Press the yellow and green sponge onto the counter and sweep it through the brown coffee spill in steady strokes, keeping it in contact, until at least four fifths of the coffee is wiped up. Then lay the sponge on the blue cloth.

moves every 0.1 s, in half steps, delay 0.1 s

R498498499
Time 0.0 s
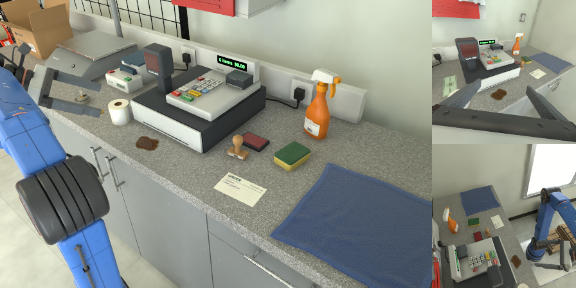C537 R410616462585548524525505403128

R505498496
R517500491500500500497
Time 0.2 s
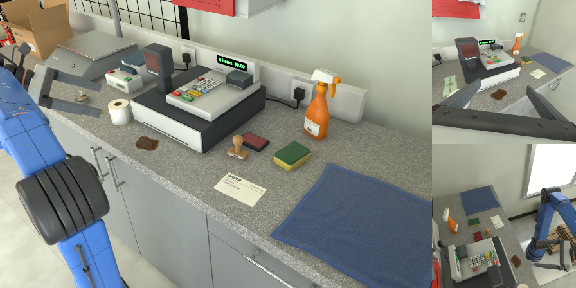C537 R410616462584548524525505403128

R539502483499498502500
R564506472498498503495
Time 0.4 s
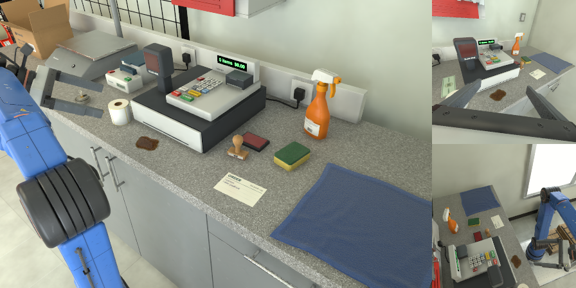C537 R412616461584548524525505403128

R585508463497498505500
R597510459496498507497
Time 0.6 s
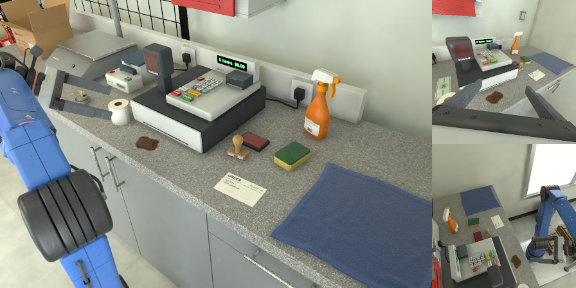C537 R420618458584550524525504403123

R601510456496498507500
R603508457499496506500
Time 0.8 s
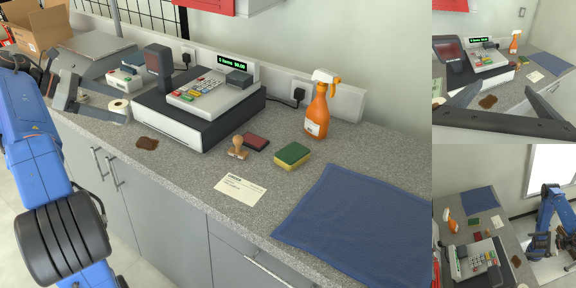C537 R430619455582552524526503403120

R596508460497496505500
R587508464497498505500
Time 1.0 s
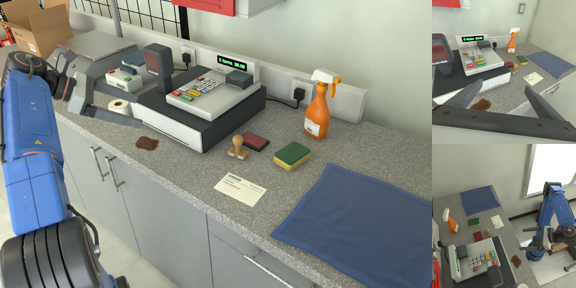C537 R441620451580554524527503404120

R578508468498498503495
R571506472498498503500
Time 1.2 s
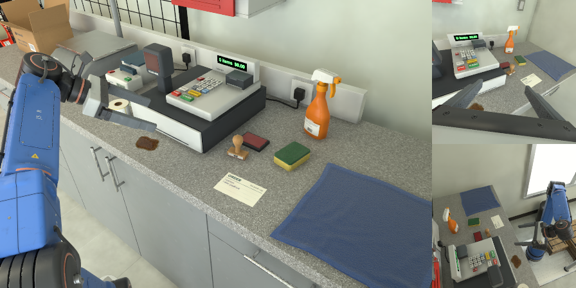C537 R450622447579556524527502404115

R566504473
R561506477499498502500
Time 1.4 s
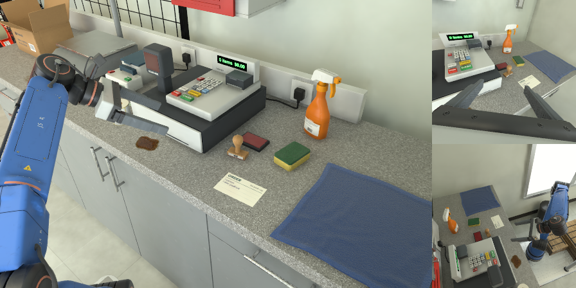C537 R457622444578558524528502404115

R560506479499498502500
R559506481498498503500
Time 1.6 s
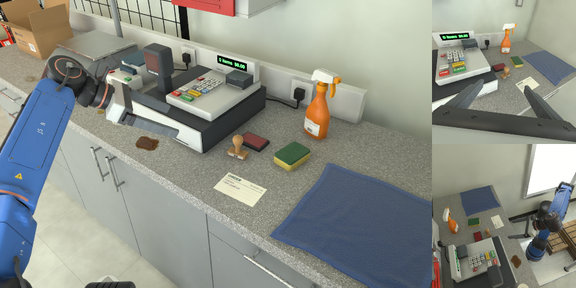C537 R464624442577558524529502404115

R558506482498498503497
R559508485498498503495
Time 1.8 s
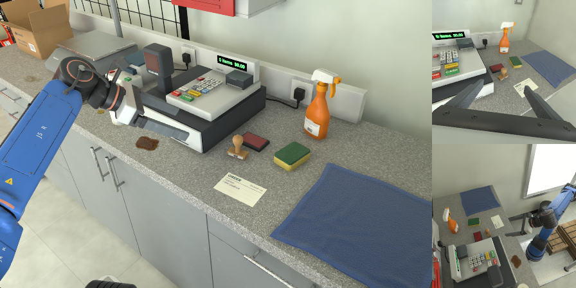C537 R470625440576560524529501404115

R561508486
R562508487499498502500
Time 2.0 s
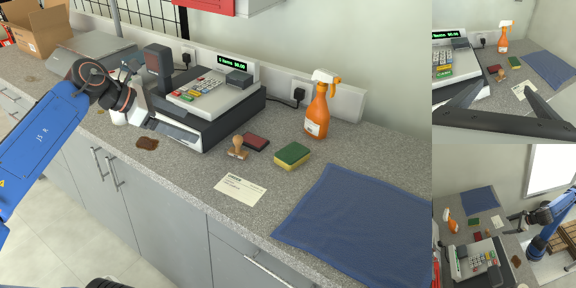C537 R476626439575561524530501405115

R562508487498498503500
R567510487498498503500
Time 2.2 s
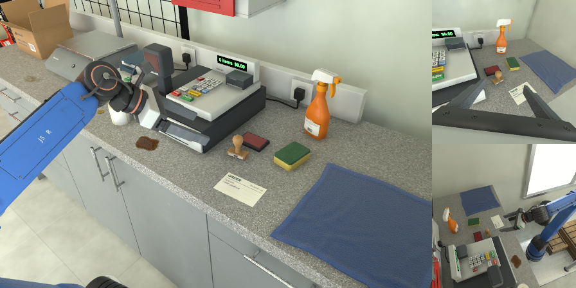C537 R483627437574562525531501405110

R572512490496498502500
R578514489496498502496
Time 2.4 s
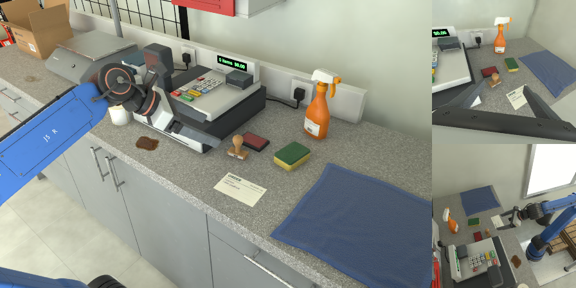C537 R490628436573563525531501405110

R589518493498498503500
R599522496498498503500
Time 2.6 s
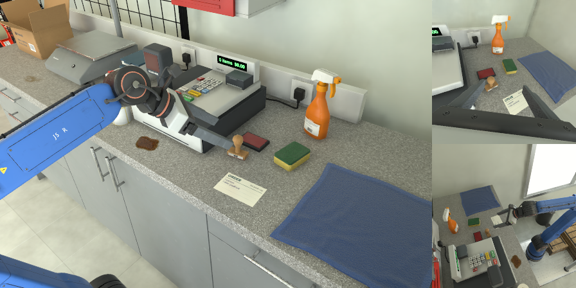C537 R498630436572565525532500405106

R605526502498498503500
R606528507498498503496
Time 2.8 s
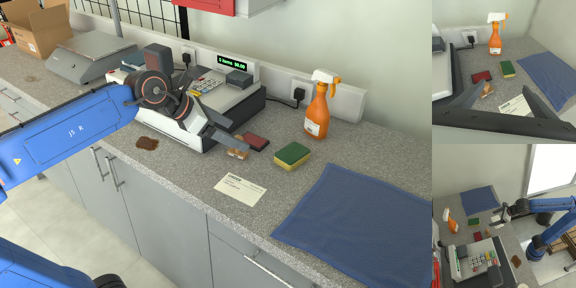C537 R509633436571566525533501406106

R607530515498498503500
R603532522498498503500
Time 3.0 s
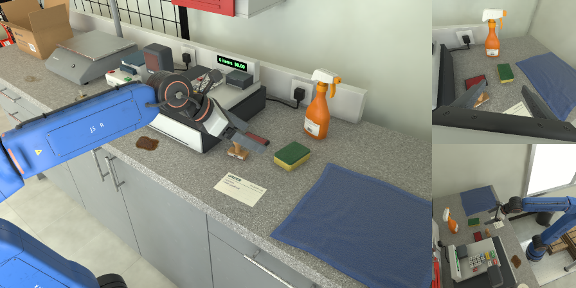C537 R520636437569568525534501406102

R595532527498498503500
R583528531499498502500
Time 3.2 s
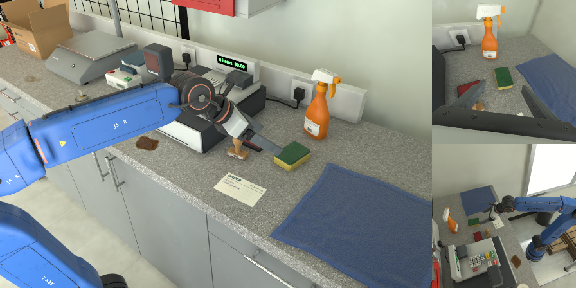C537 R530640439568569526535501406102

R561522526498498499500
R538512519498498499500
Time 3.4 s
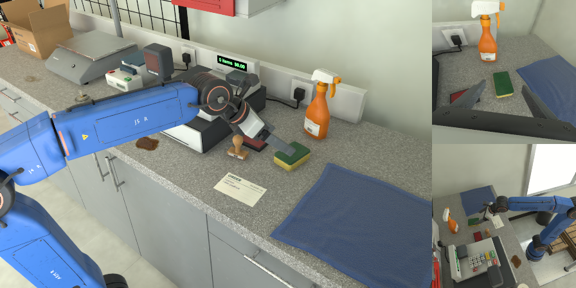C537 R539643443567570526536500407102

R516502509
hold
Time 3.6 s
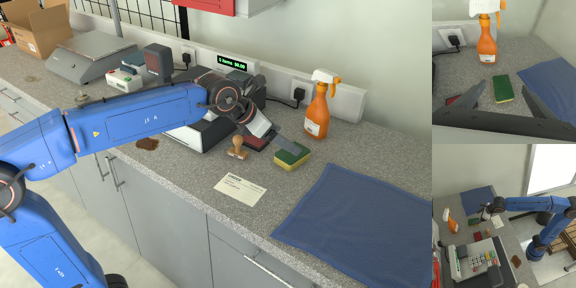C537 R542645444566570526536500407102

hold
hold
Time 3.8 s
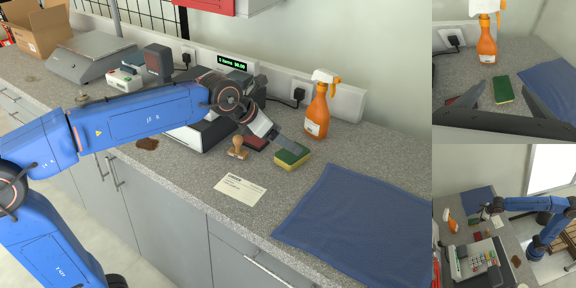C537 R542645444567570526536500407102

hold
hold
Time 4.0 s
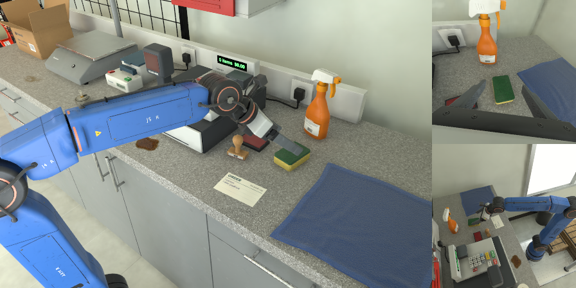C537 R542645444567570526536500407102

hold
R496494500
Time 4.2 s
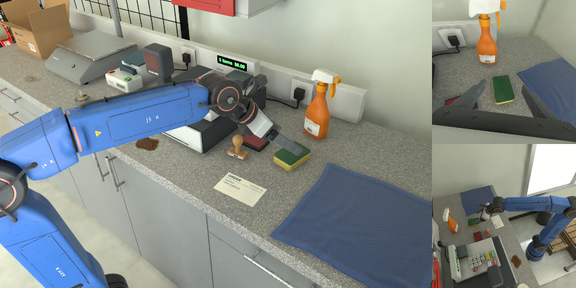C537 R542645444567570526536500407102

R494492499
hold
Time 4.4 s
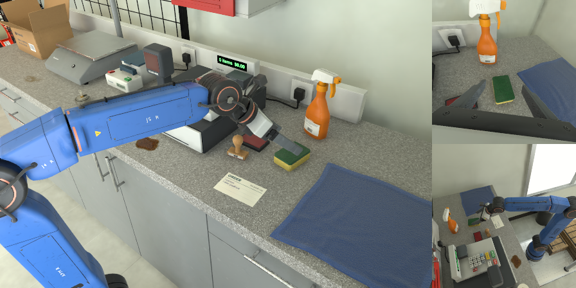C537 R542644444567570526536500407102

hold
hold
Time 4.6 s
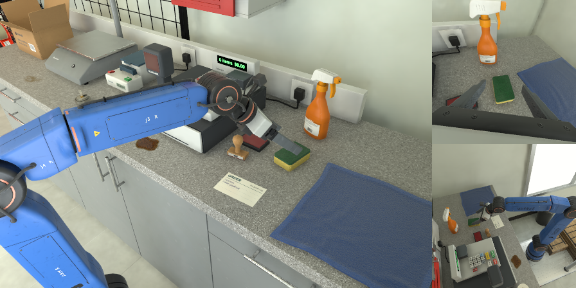C537 R542644444567570526536500407102

R502504501
R505514503
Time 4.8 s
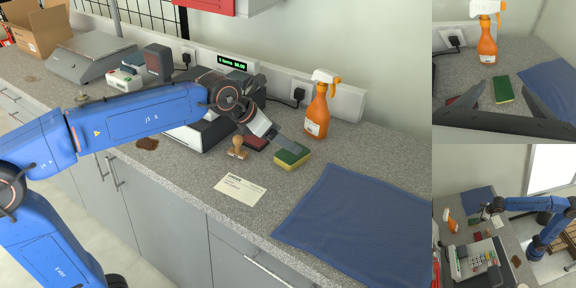C537 R542644444567570526536500407102

R511530504
R515540506500500500496
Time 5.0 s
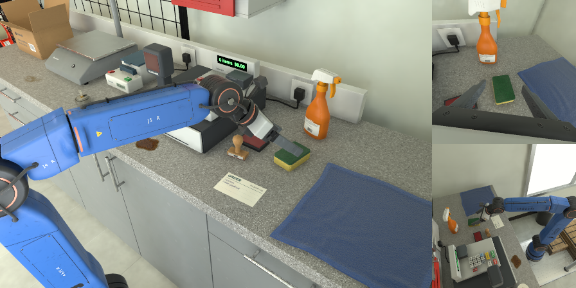C537 R543646445567570526536500407102

R517548507
R515542506501500498493
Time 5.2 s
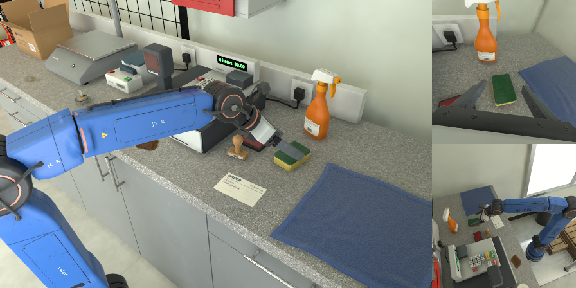C537 R545651446567570526536500407102

R511534504
R505520503
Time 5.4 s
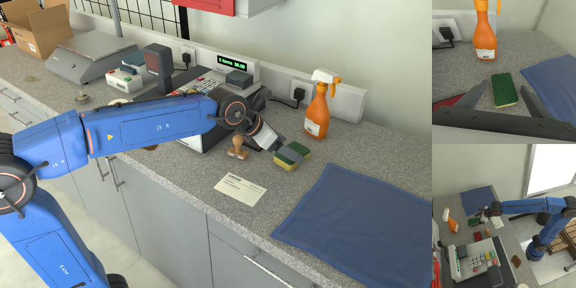C537 R546656446567570526536500407095

R502510501
hold
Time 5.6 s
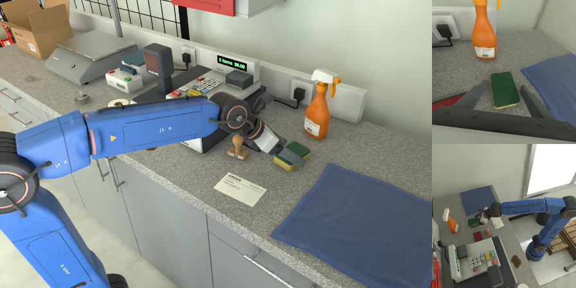C537 R547658446567570526536500407095

hold
R497494501500500500460
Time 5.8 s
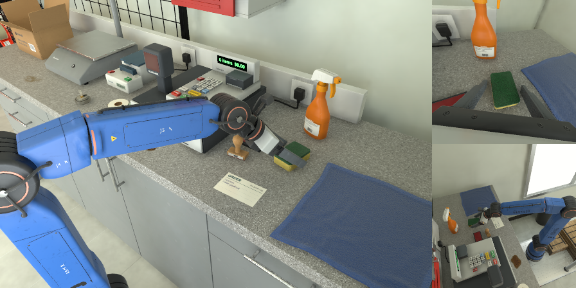C537 R547659446567570526536500407095

R497494501500500500460
R497496501500500500460
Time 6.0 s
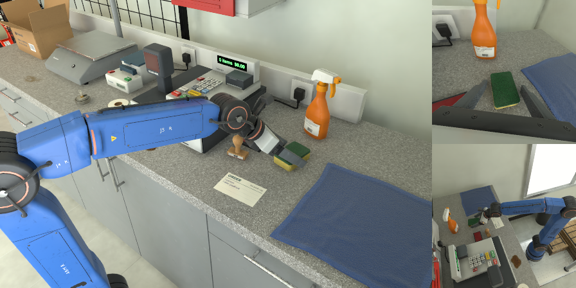C537 R547659446567570526536500407095

hold
R498496499500500500467
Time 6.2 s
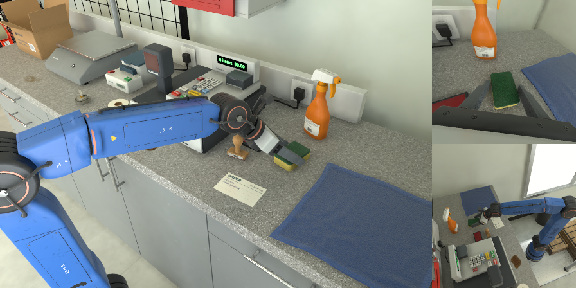C537 R547659447567570526536500407066

hold
hold
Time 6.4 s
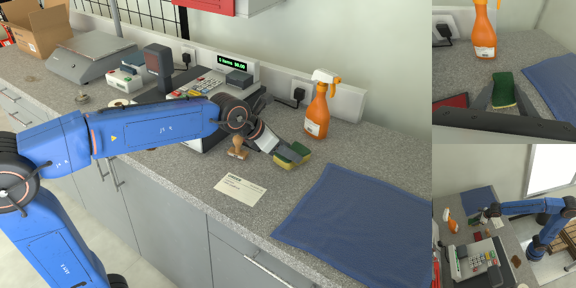C537 R547658446567570526536500407056

hold
hold
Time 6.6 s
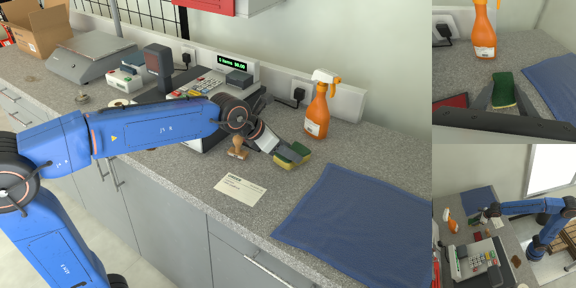C537 R547658446567570526536500407050

hold
hold
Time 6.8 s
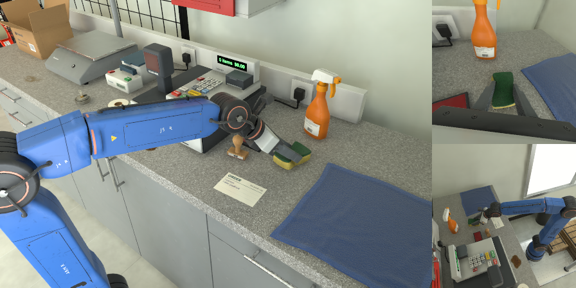C537 R547658446567570526536500407049

hold
R493484496
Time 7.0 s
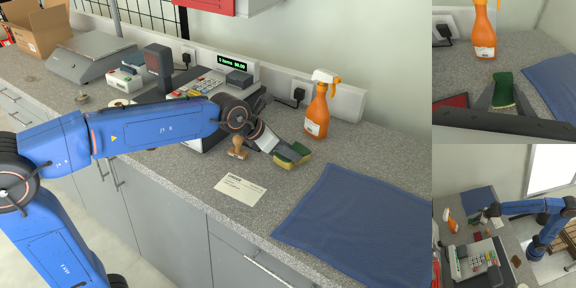C537 R547658446567570526536500407049

R489470491
R476446482
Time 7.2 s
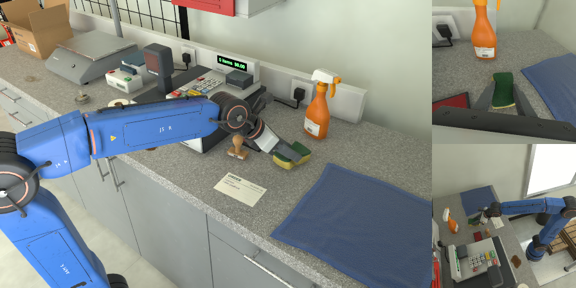C537 R547657446567570526536500407049

R463436472500502500500
R442440453500504500500
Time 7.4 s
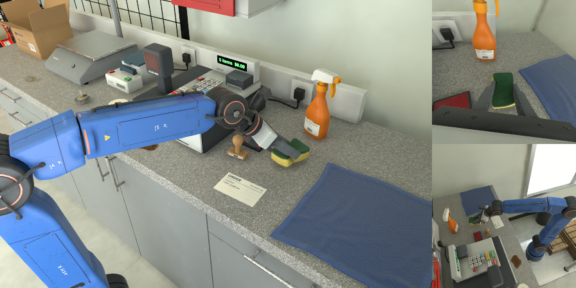C537 R544652444567570526536500407049

R425460437499506502500
R413476426499508502500
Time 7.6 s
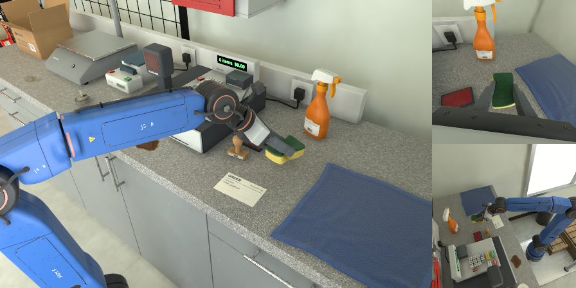C537 R538647439567570525535500406049

R410484424499510502500
R405488428499508502500
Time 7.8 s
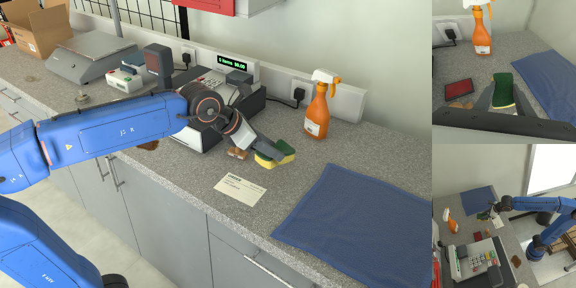C537 R530645431567570523532500405049

R400490437499508502500
R394492451499506502500
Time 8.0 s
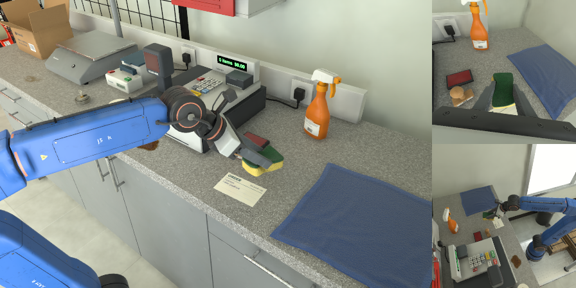C537 R520644424568570521530500404049

R390494467499506502500
R392496492
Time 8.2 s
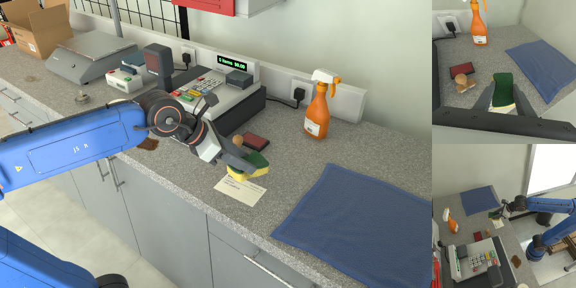C537 R510644419568571519527500404049

R399498512
R414500527499498502500
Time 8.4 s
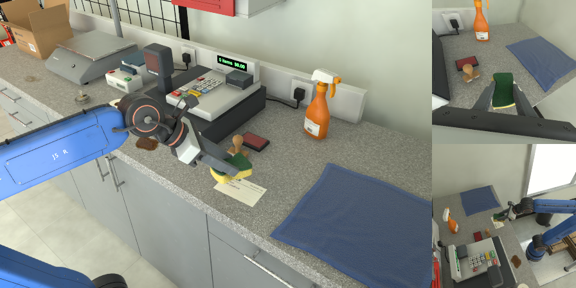C537 R499644419569571518526500403049

R427500535502496501500
R438502541502496501500
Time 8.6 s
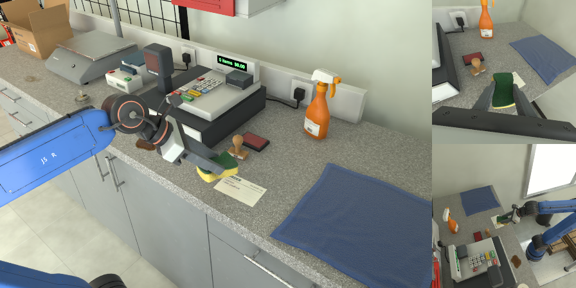C537 R491644421568571518527499404049

R442502545500496500500
R445502549500494500500
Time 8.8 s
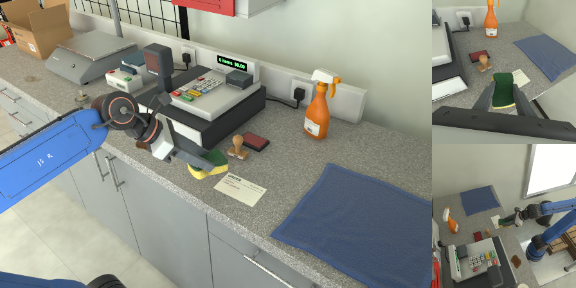C537 R485644425568570520528500404049

R445502552
R445504552502494501500
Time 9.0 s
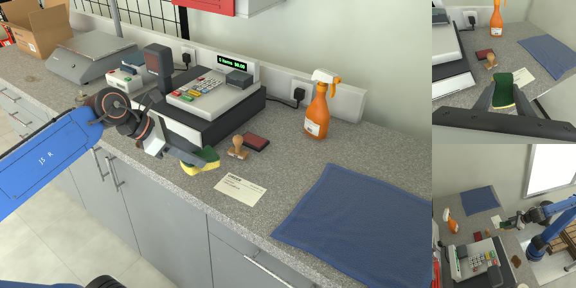C537 R479645430569570521529499404049

R445504556
R442502557501494498500
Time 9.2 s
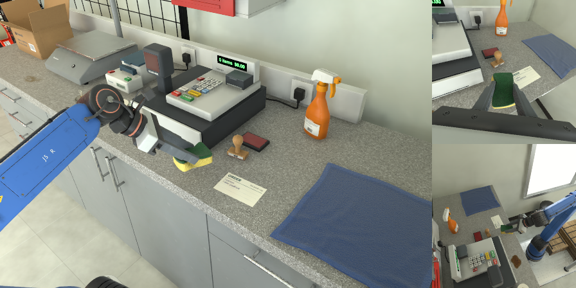C537 R474645435568570522531500405049

R440504560501494498500
R435508562500494500500
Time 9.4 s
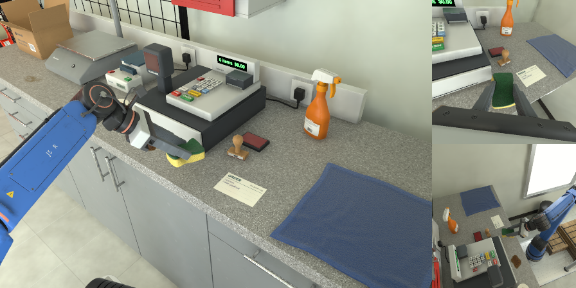C537 R468646440569569523532500405049

R431510569500494500500
R434520568500494500500
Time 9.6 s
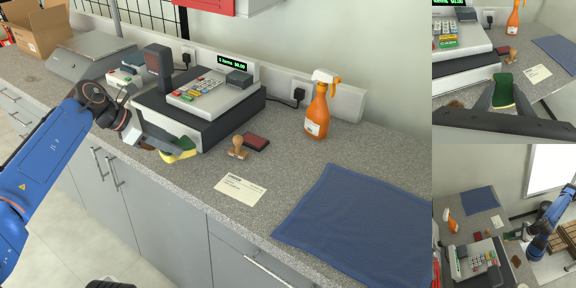C537 R462647446568569524533499406049

R441532563502494501500
R456534549
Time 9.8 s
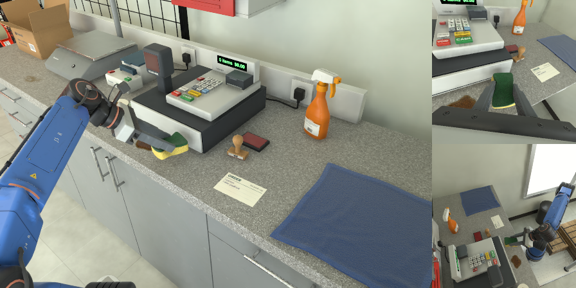C537 R455650452568568525535499406049

R471528532
R484518516
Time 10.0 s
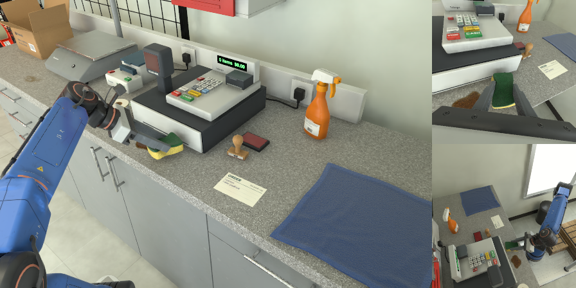C537 R452653457568569526536500407049

R492506507
hold
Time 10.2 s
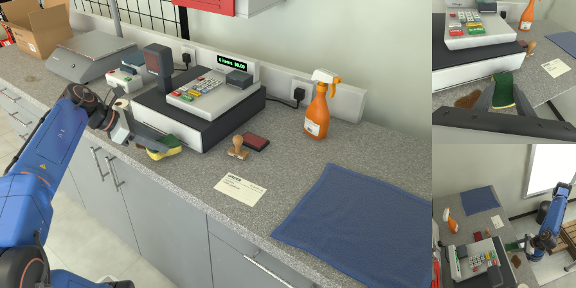C537 R451655458568569526536500407049

hold
R497506501
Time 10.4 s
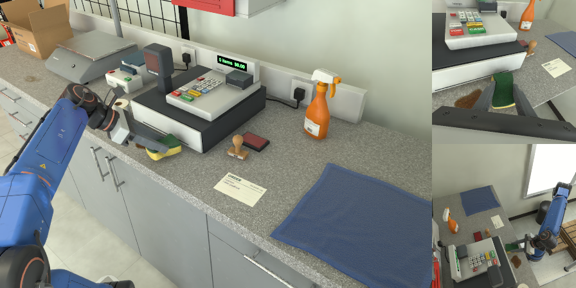C537 R450655458568569526536500407049

R495516504
R488520509
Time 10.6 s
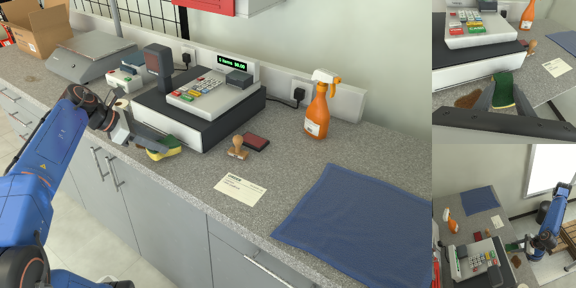C537 R450656458567569527536500407049

R480518514
R471512523
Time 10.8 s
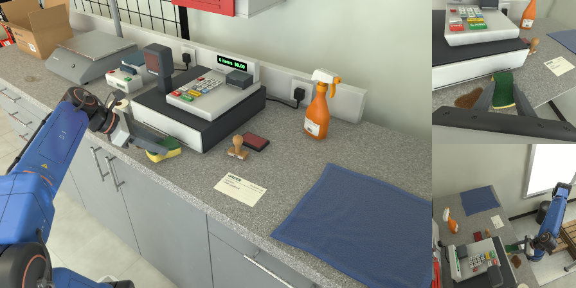C537 R449658460568569527536500407049

R464506530
R457502535
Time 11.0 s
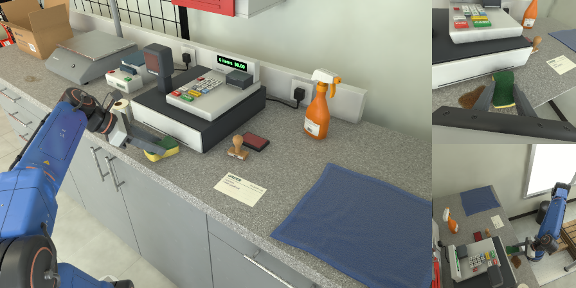C537 R447659462568568526536500407049

R457500535
R457500535
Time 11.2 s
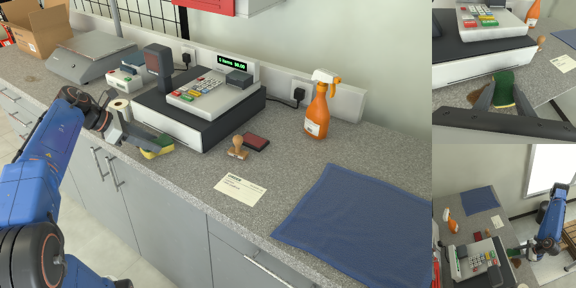C537 R443659465568568526536500407049

R459500536
R457500535
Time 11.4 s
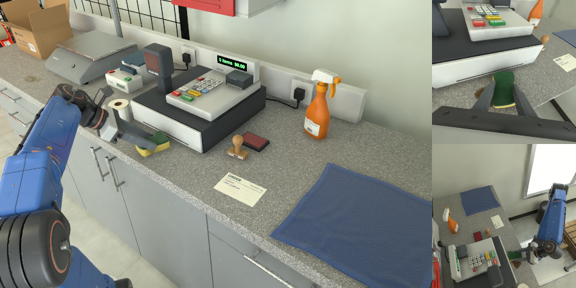C537 R439659468568568526536500407049

R457500535
R457500535
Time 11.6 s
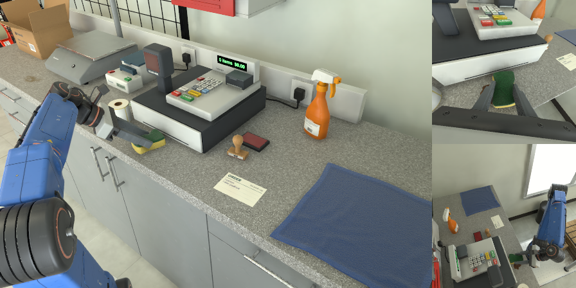C537 R435659472568568526536500407049

R459500536
R459500536
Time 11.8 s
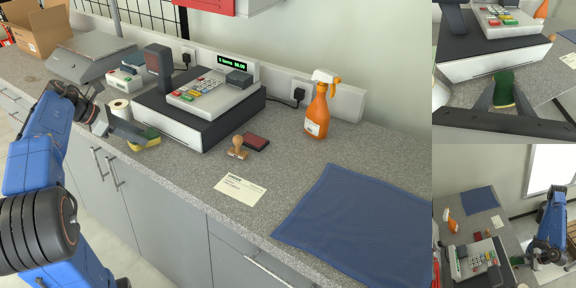C537 R431659475568569526536500407049

R460500535
R464500528
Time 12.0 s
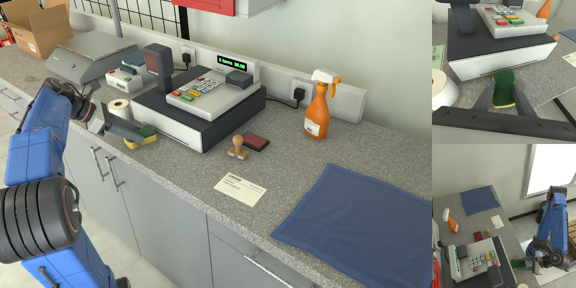C537 R427659479568569526536500407049

R472500521
R492500507
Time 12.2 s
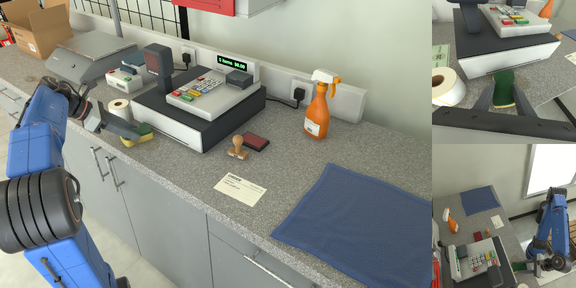C537 R424660481568568526536500407049

R509500492
R524498477
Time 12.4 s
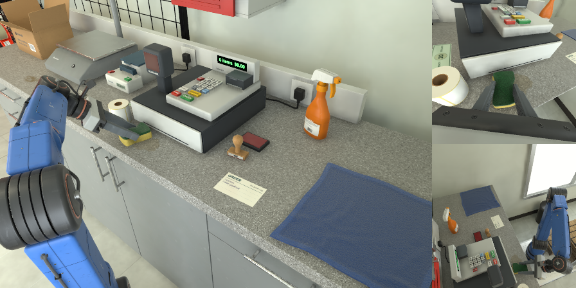C537 R423660482568569526536500407049

R533498470
R539500464
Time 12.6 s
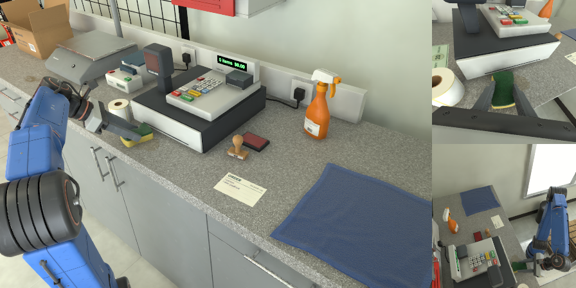C537 R426660479568569527536500407049

R540500463
R539498464
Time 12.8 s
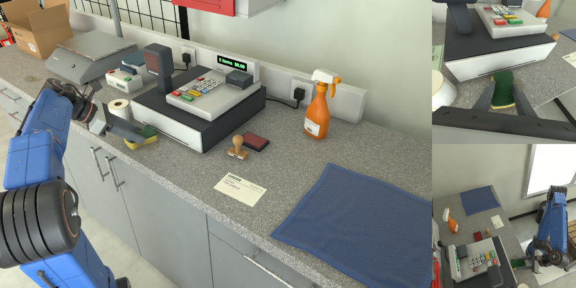C537 R430660476567569527536500407049

R539498464
R539500464
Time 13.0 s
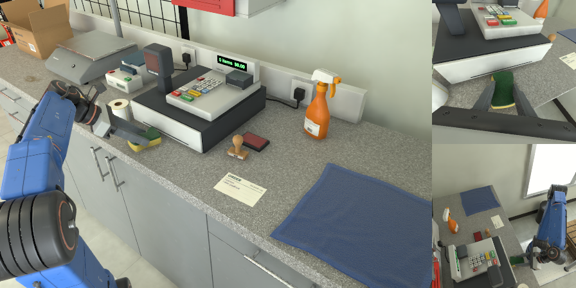C537 R434660473567569527537501407049

R537500463
R537500463
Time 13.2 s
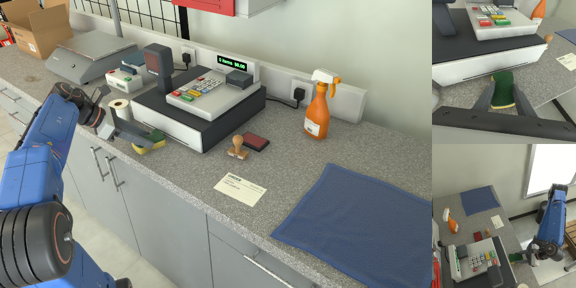C537 R438660470567569527537501407049

R539498464
R538498466
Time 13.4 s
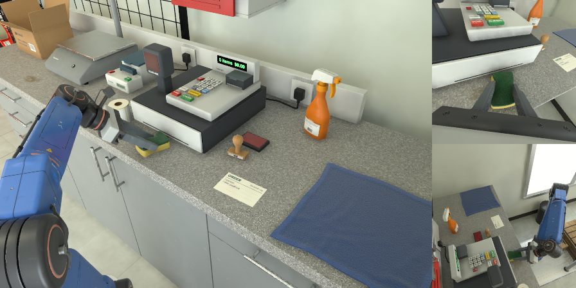C537 R441660466567569527537501407049

R538498466
R531500469
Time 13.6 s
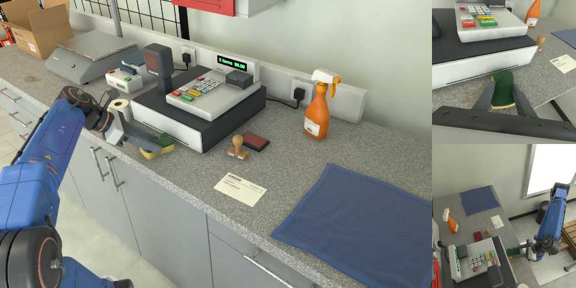C537 R445660463567569527537501407049

R523500476
R512500486
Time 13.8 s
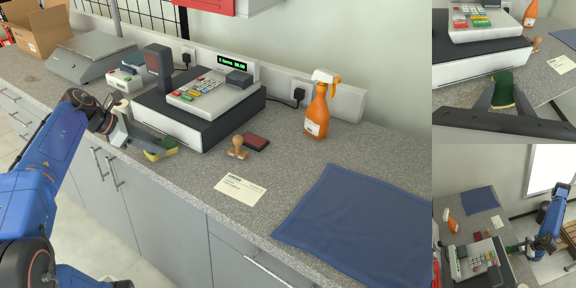C537 R448660460567569527537501407049

hold
hold
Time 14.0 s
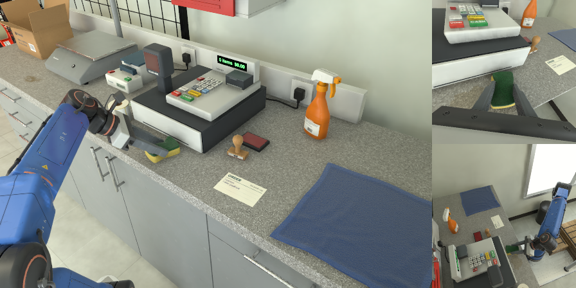C537 R449660459567569527537501407049

hold
R504488493
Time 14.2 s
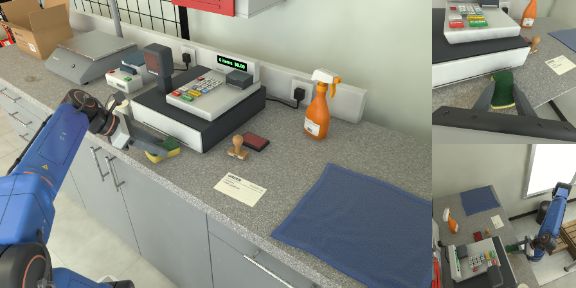C537 R449660459567569527537501407049

R509472484
R518452469
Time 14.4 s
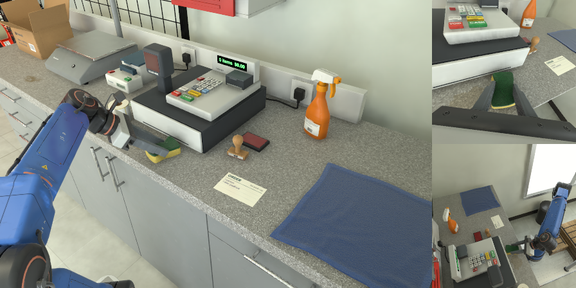C537 R450658459567569527536500407049

R530440455498504499500
R551448439498508499500
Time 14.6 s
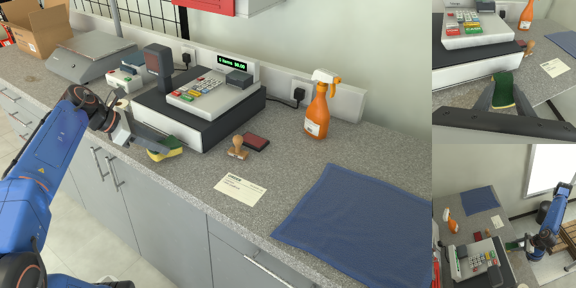C537 R452654455567569527536500407049

R566462429501510498500
R571476428501512498500
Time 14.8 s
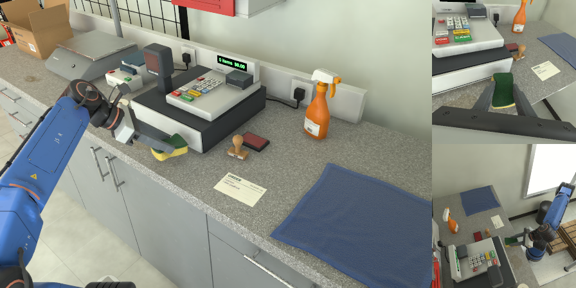C537 R458649449568569524534500406049

R567484430499512497500
R565490438498512499500
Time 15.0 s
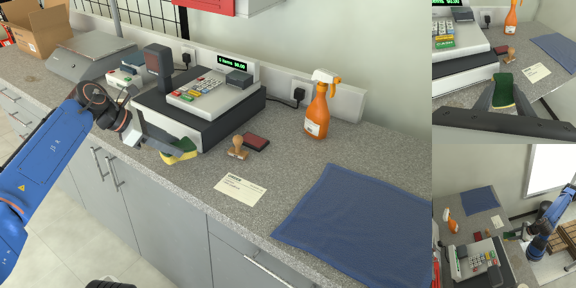C537 R466647442569569522530500405049

R562490439501510498500
R562490443499510497500
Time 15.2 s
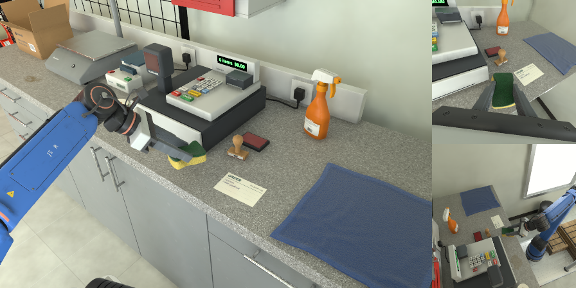C537 R473646436569569519526500404049

R561490445499510497500
R564492449498512499500
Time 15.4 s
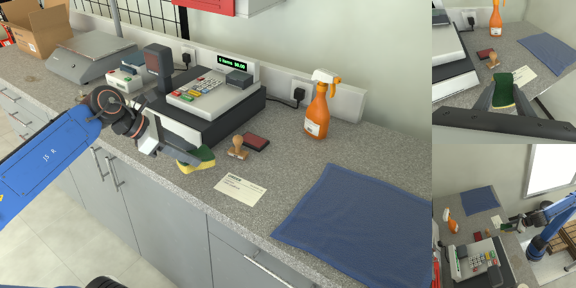C537 R479646430570569517523500403049

R564492449501510498500
R567494451499510497500
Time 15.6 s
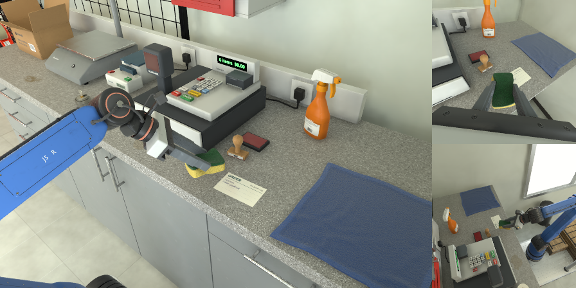C537 R486645425571569514520500402049

R570494450499510497500
R575496453498512499500
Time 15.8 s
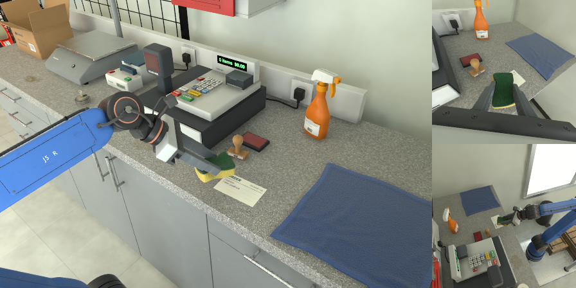C537 R492645420571569512517500401049

R582494448500512500500
R592496447498514499500
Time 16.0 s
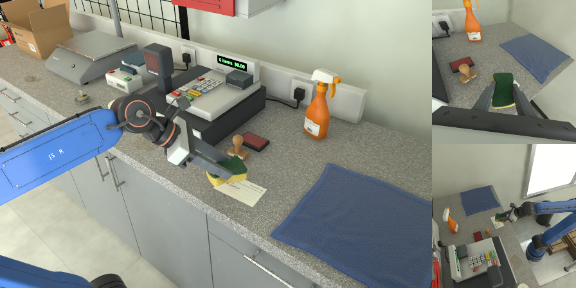C537 R500645416572569510513500401049

R601496447499514497500
R608498451498514499500
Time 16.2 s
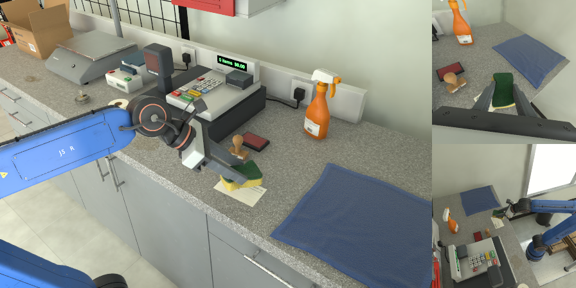C537 R513644409572569506508500400049

R611500455498514499500
R613500458499514497500
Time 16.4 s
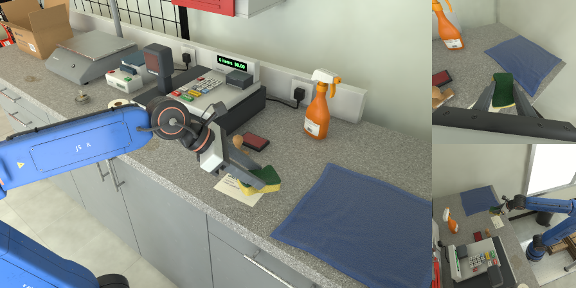C537 R524644405572569502503500400049

R614502461499514497500
R613502463499514497500
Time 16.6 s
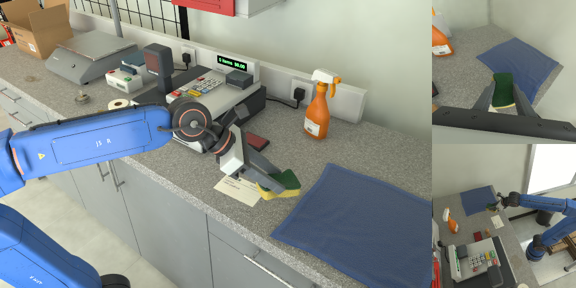C537 R533645402572569500500500400049

R614502466499512497500
R611502466501512498500
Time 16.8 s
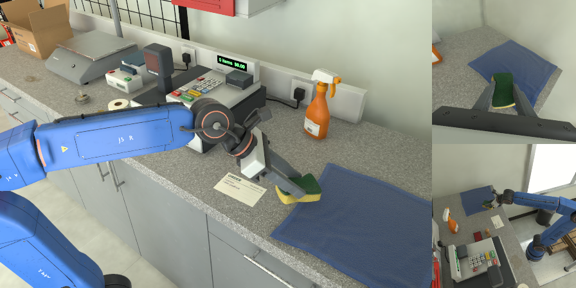C537 R544645398572569496495500400049

R603512469500512500500
R589522472498510499500
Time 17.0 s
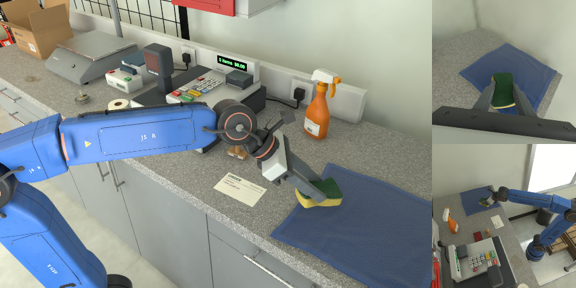C537 R556646395572569494491501400049

R566534480499506497500
R546540487
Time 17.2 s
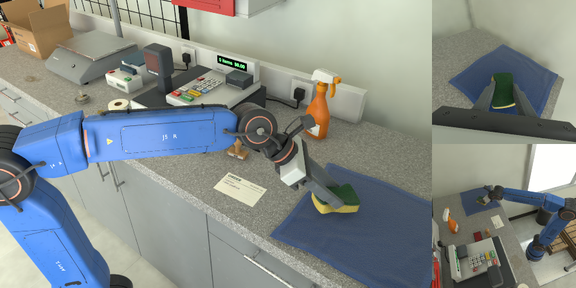C537 R565649392571569491488500401049

R526536491499502497500
R515528494
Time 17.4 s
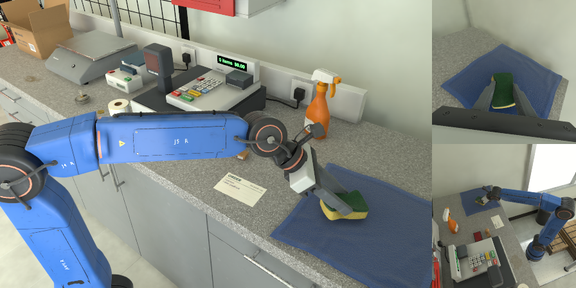C537 R569654391572569491487500401049

R505516498
R501506498
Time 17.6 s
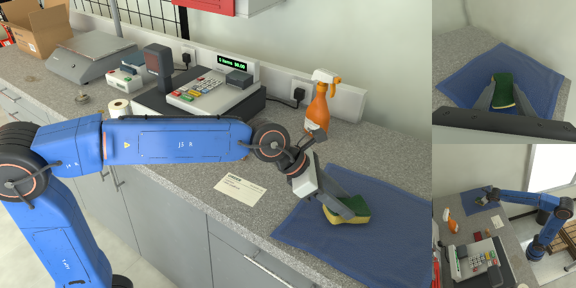C537 R570657391572569490487500401049

hold
hold
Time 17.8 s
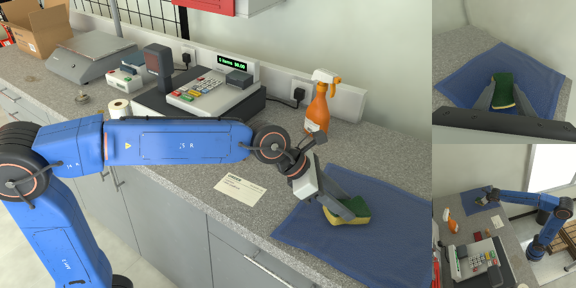C537 R570657391572568490487500401049

R498496499500500500540
R498496499500500500540
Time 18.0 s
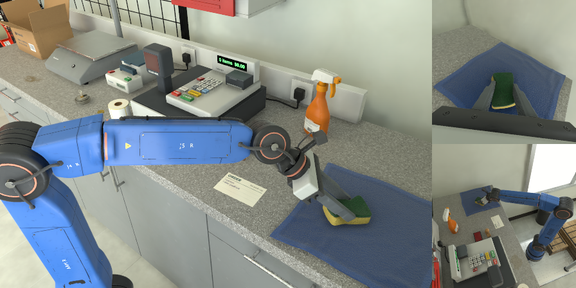C537 R570657391572568490487500401049

R497496501500500500540
R497496501500500500540
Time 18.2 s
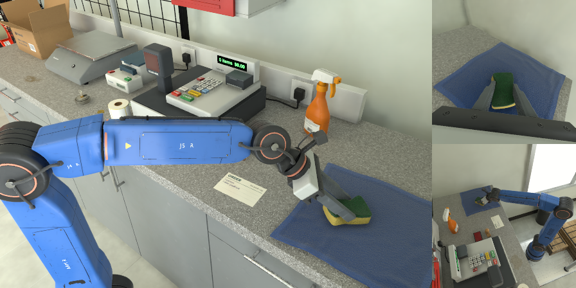C537 R570657391572569490487500401050

R497496501500500500532
R498496499
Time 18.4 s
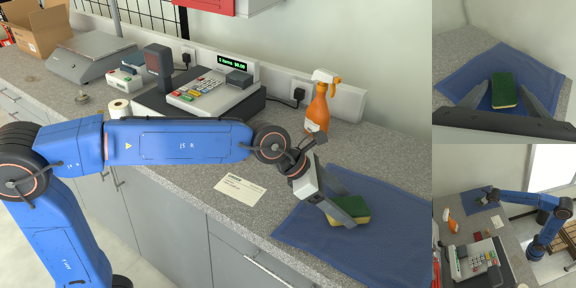C537 R570657391572569490487500401089

hold
hold
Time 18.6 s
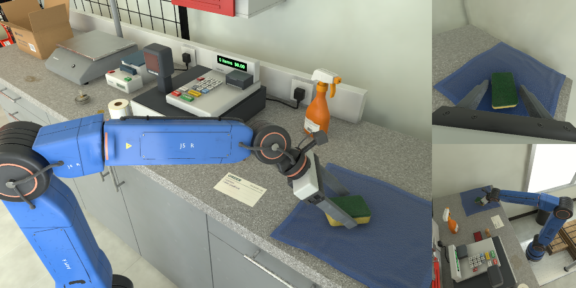C537 R571657391572569490487500401089

hold
hold
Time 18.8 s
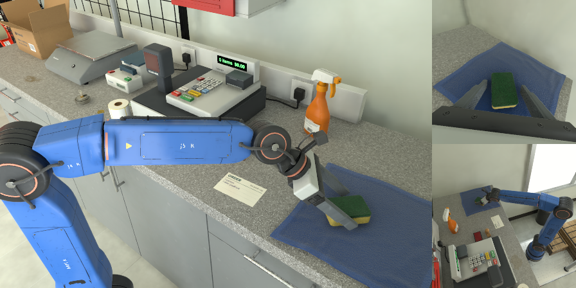C537 R571657391572569490487500401095

R497494501
R495488502
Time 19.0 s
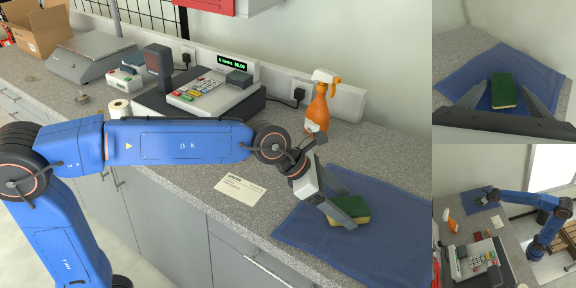C537 R571657391572569490487500401095

R490476501
R481458501500500500503
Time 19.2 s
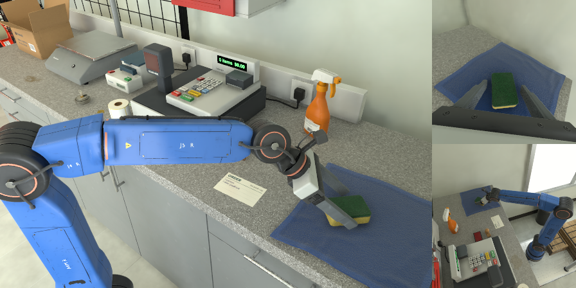C537 R570656391572569490487500401095

R473440503500500500516
R463424504
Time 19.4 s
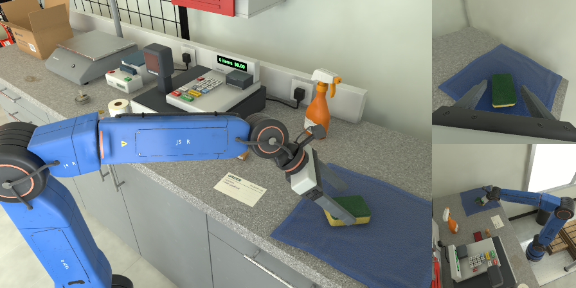C537 R568652391572569490487500401095

R456414505500500500517
R451416505
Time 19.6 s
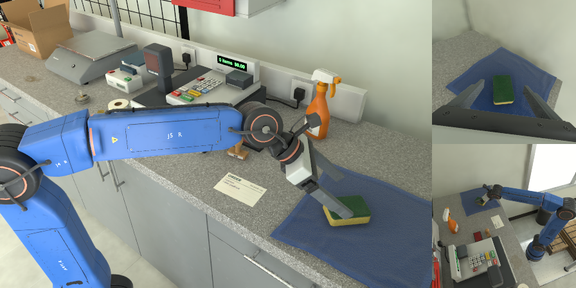C537 R565644392572569490487500401123

R455426507500500500504
R465442505
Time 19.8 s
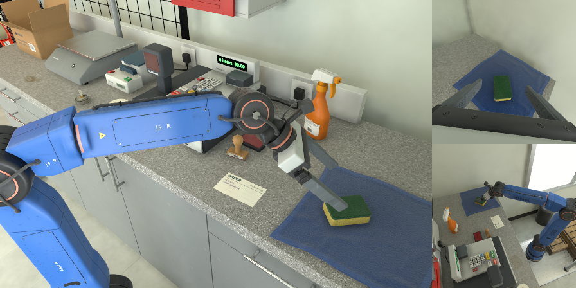C537 R560636392572569490487500401128

R476462502
R486478501
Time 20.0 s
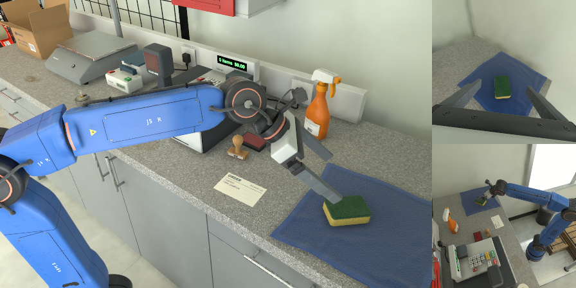C537 R557632393572569490487500401128

R493490501
hold
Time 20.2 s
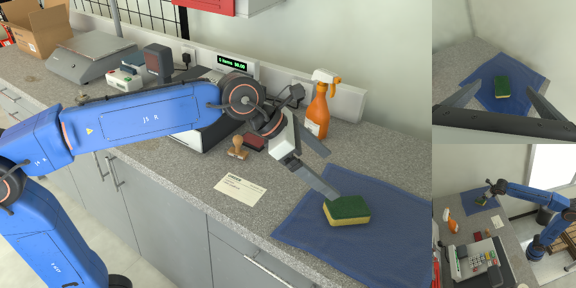C537 R556630393572569490487500401128

hold
hold
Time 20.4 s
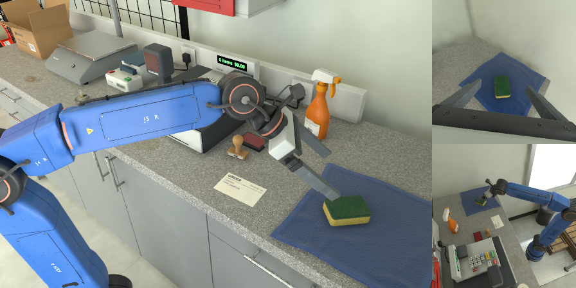C537 R556630393572569490487500401128

hold
hold
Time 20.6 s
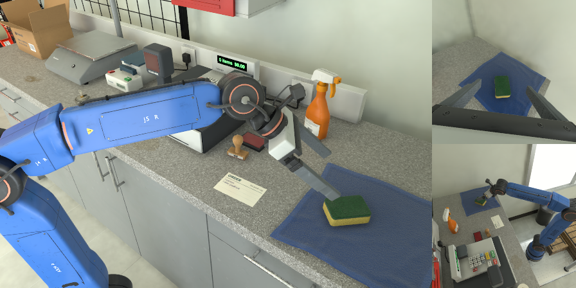C537 R556630393572569490487500401128

hold
hold
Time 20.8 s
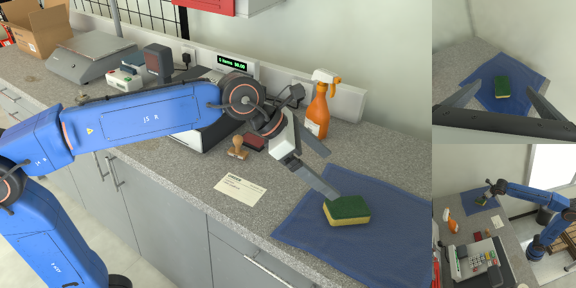C537 R556630393572569490487500401128

hold
hold
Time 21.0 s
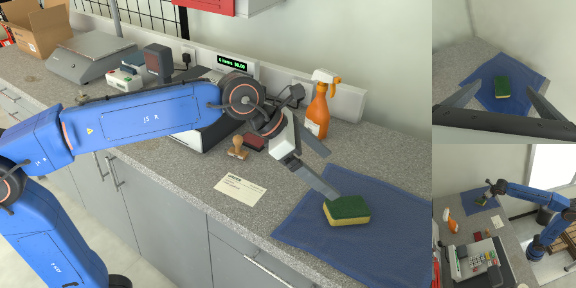C537 R556630393572569490487500401128

hold
hold
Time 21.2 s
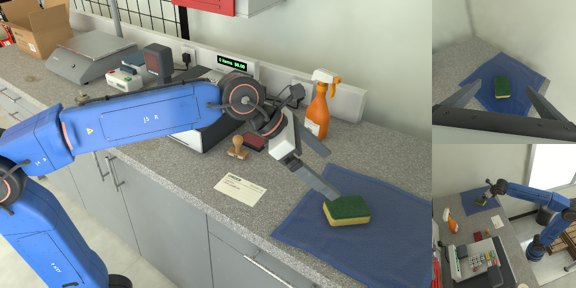C537 R556630393572569490487500401128

hold
hold
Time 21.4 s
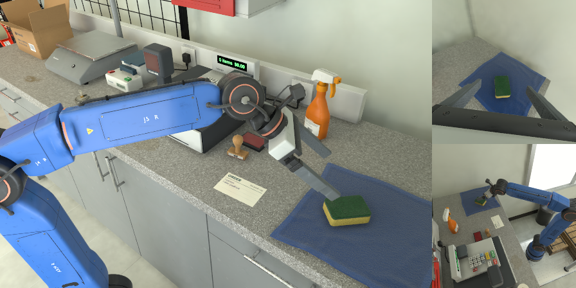C537 R556630393572569490487500401128

hold
hold
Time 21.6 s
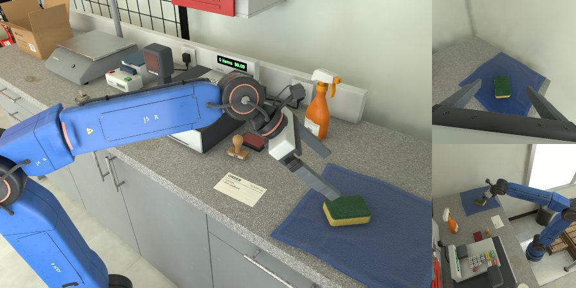C537 R556630393572569490487500401128

done
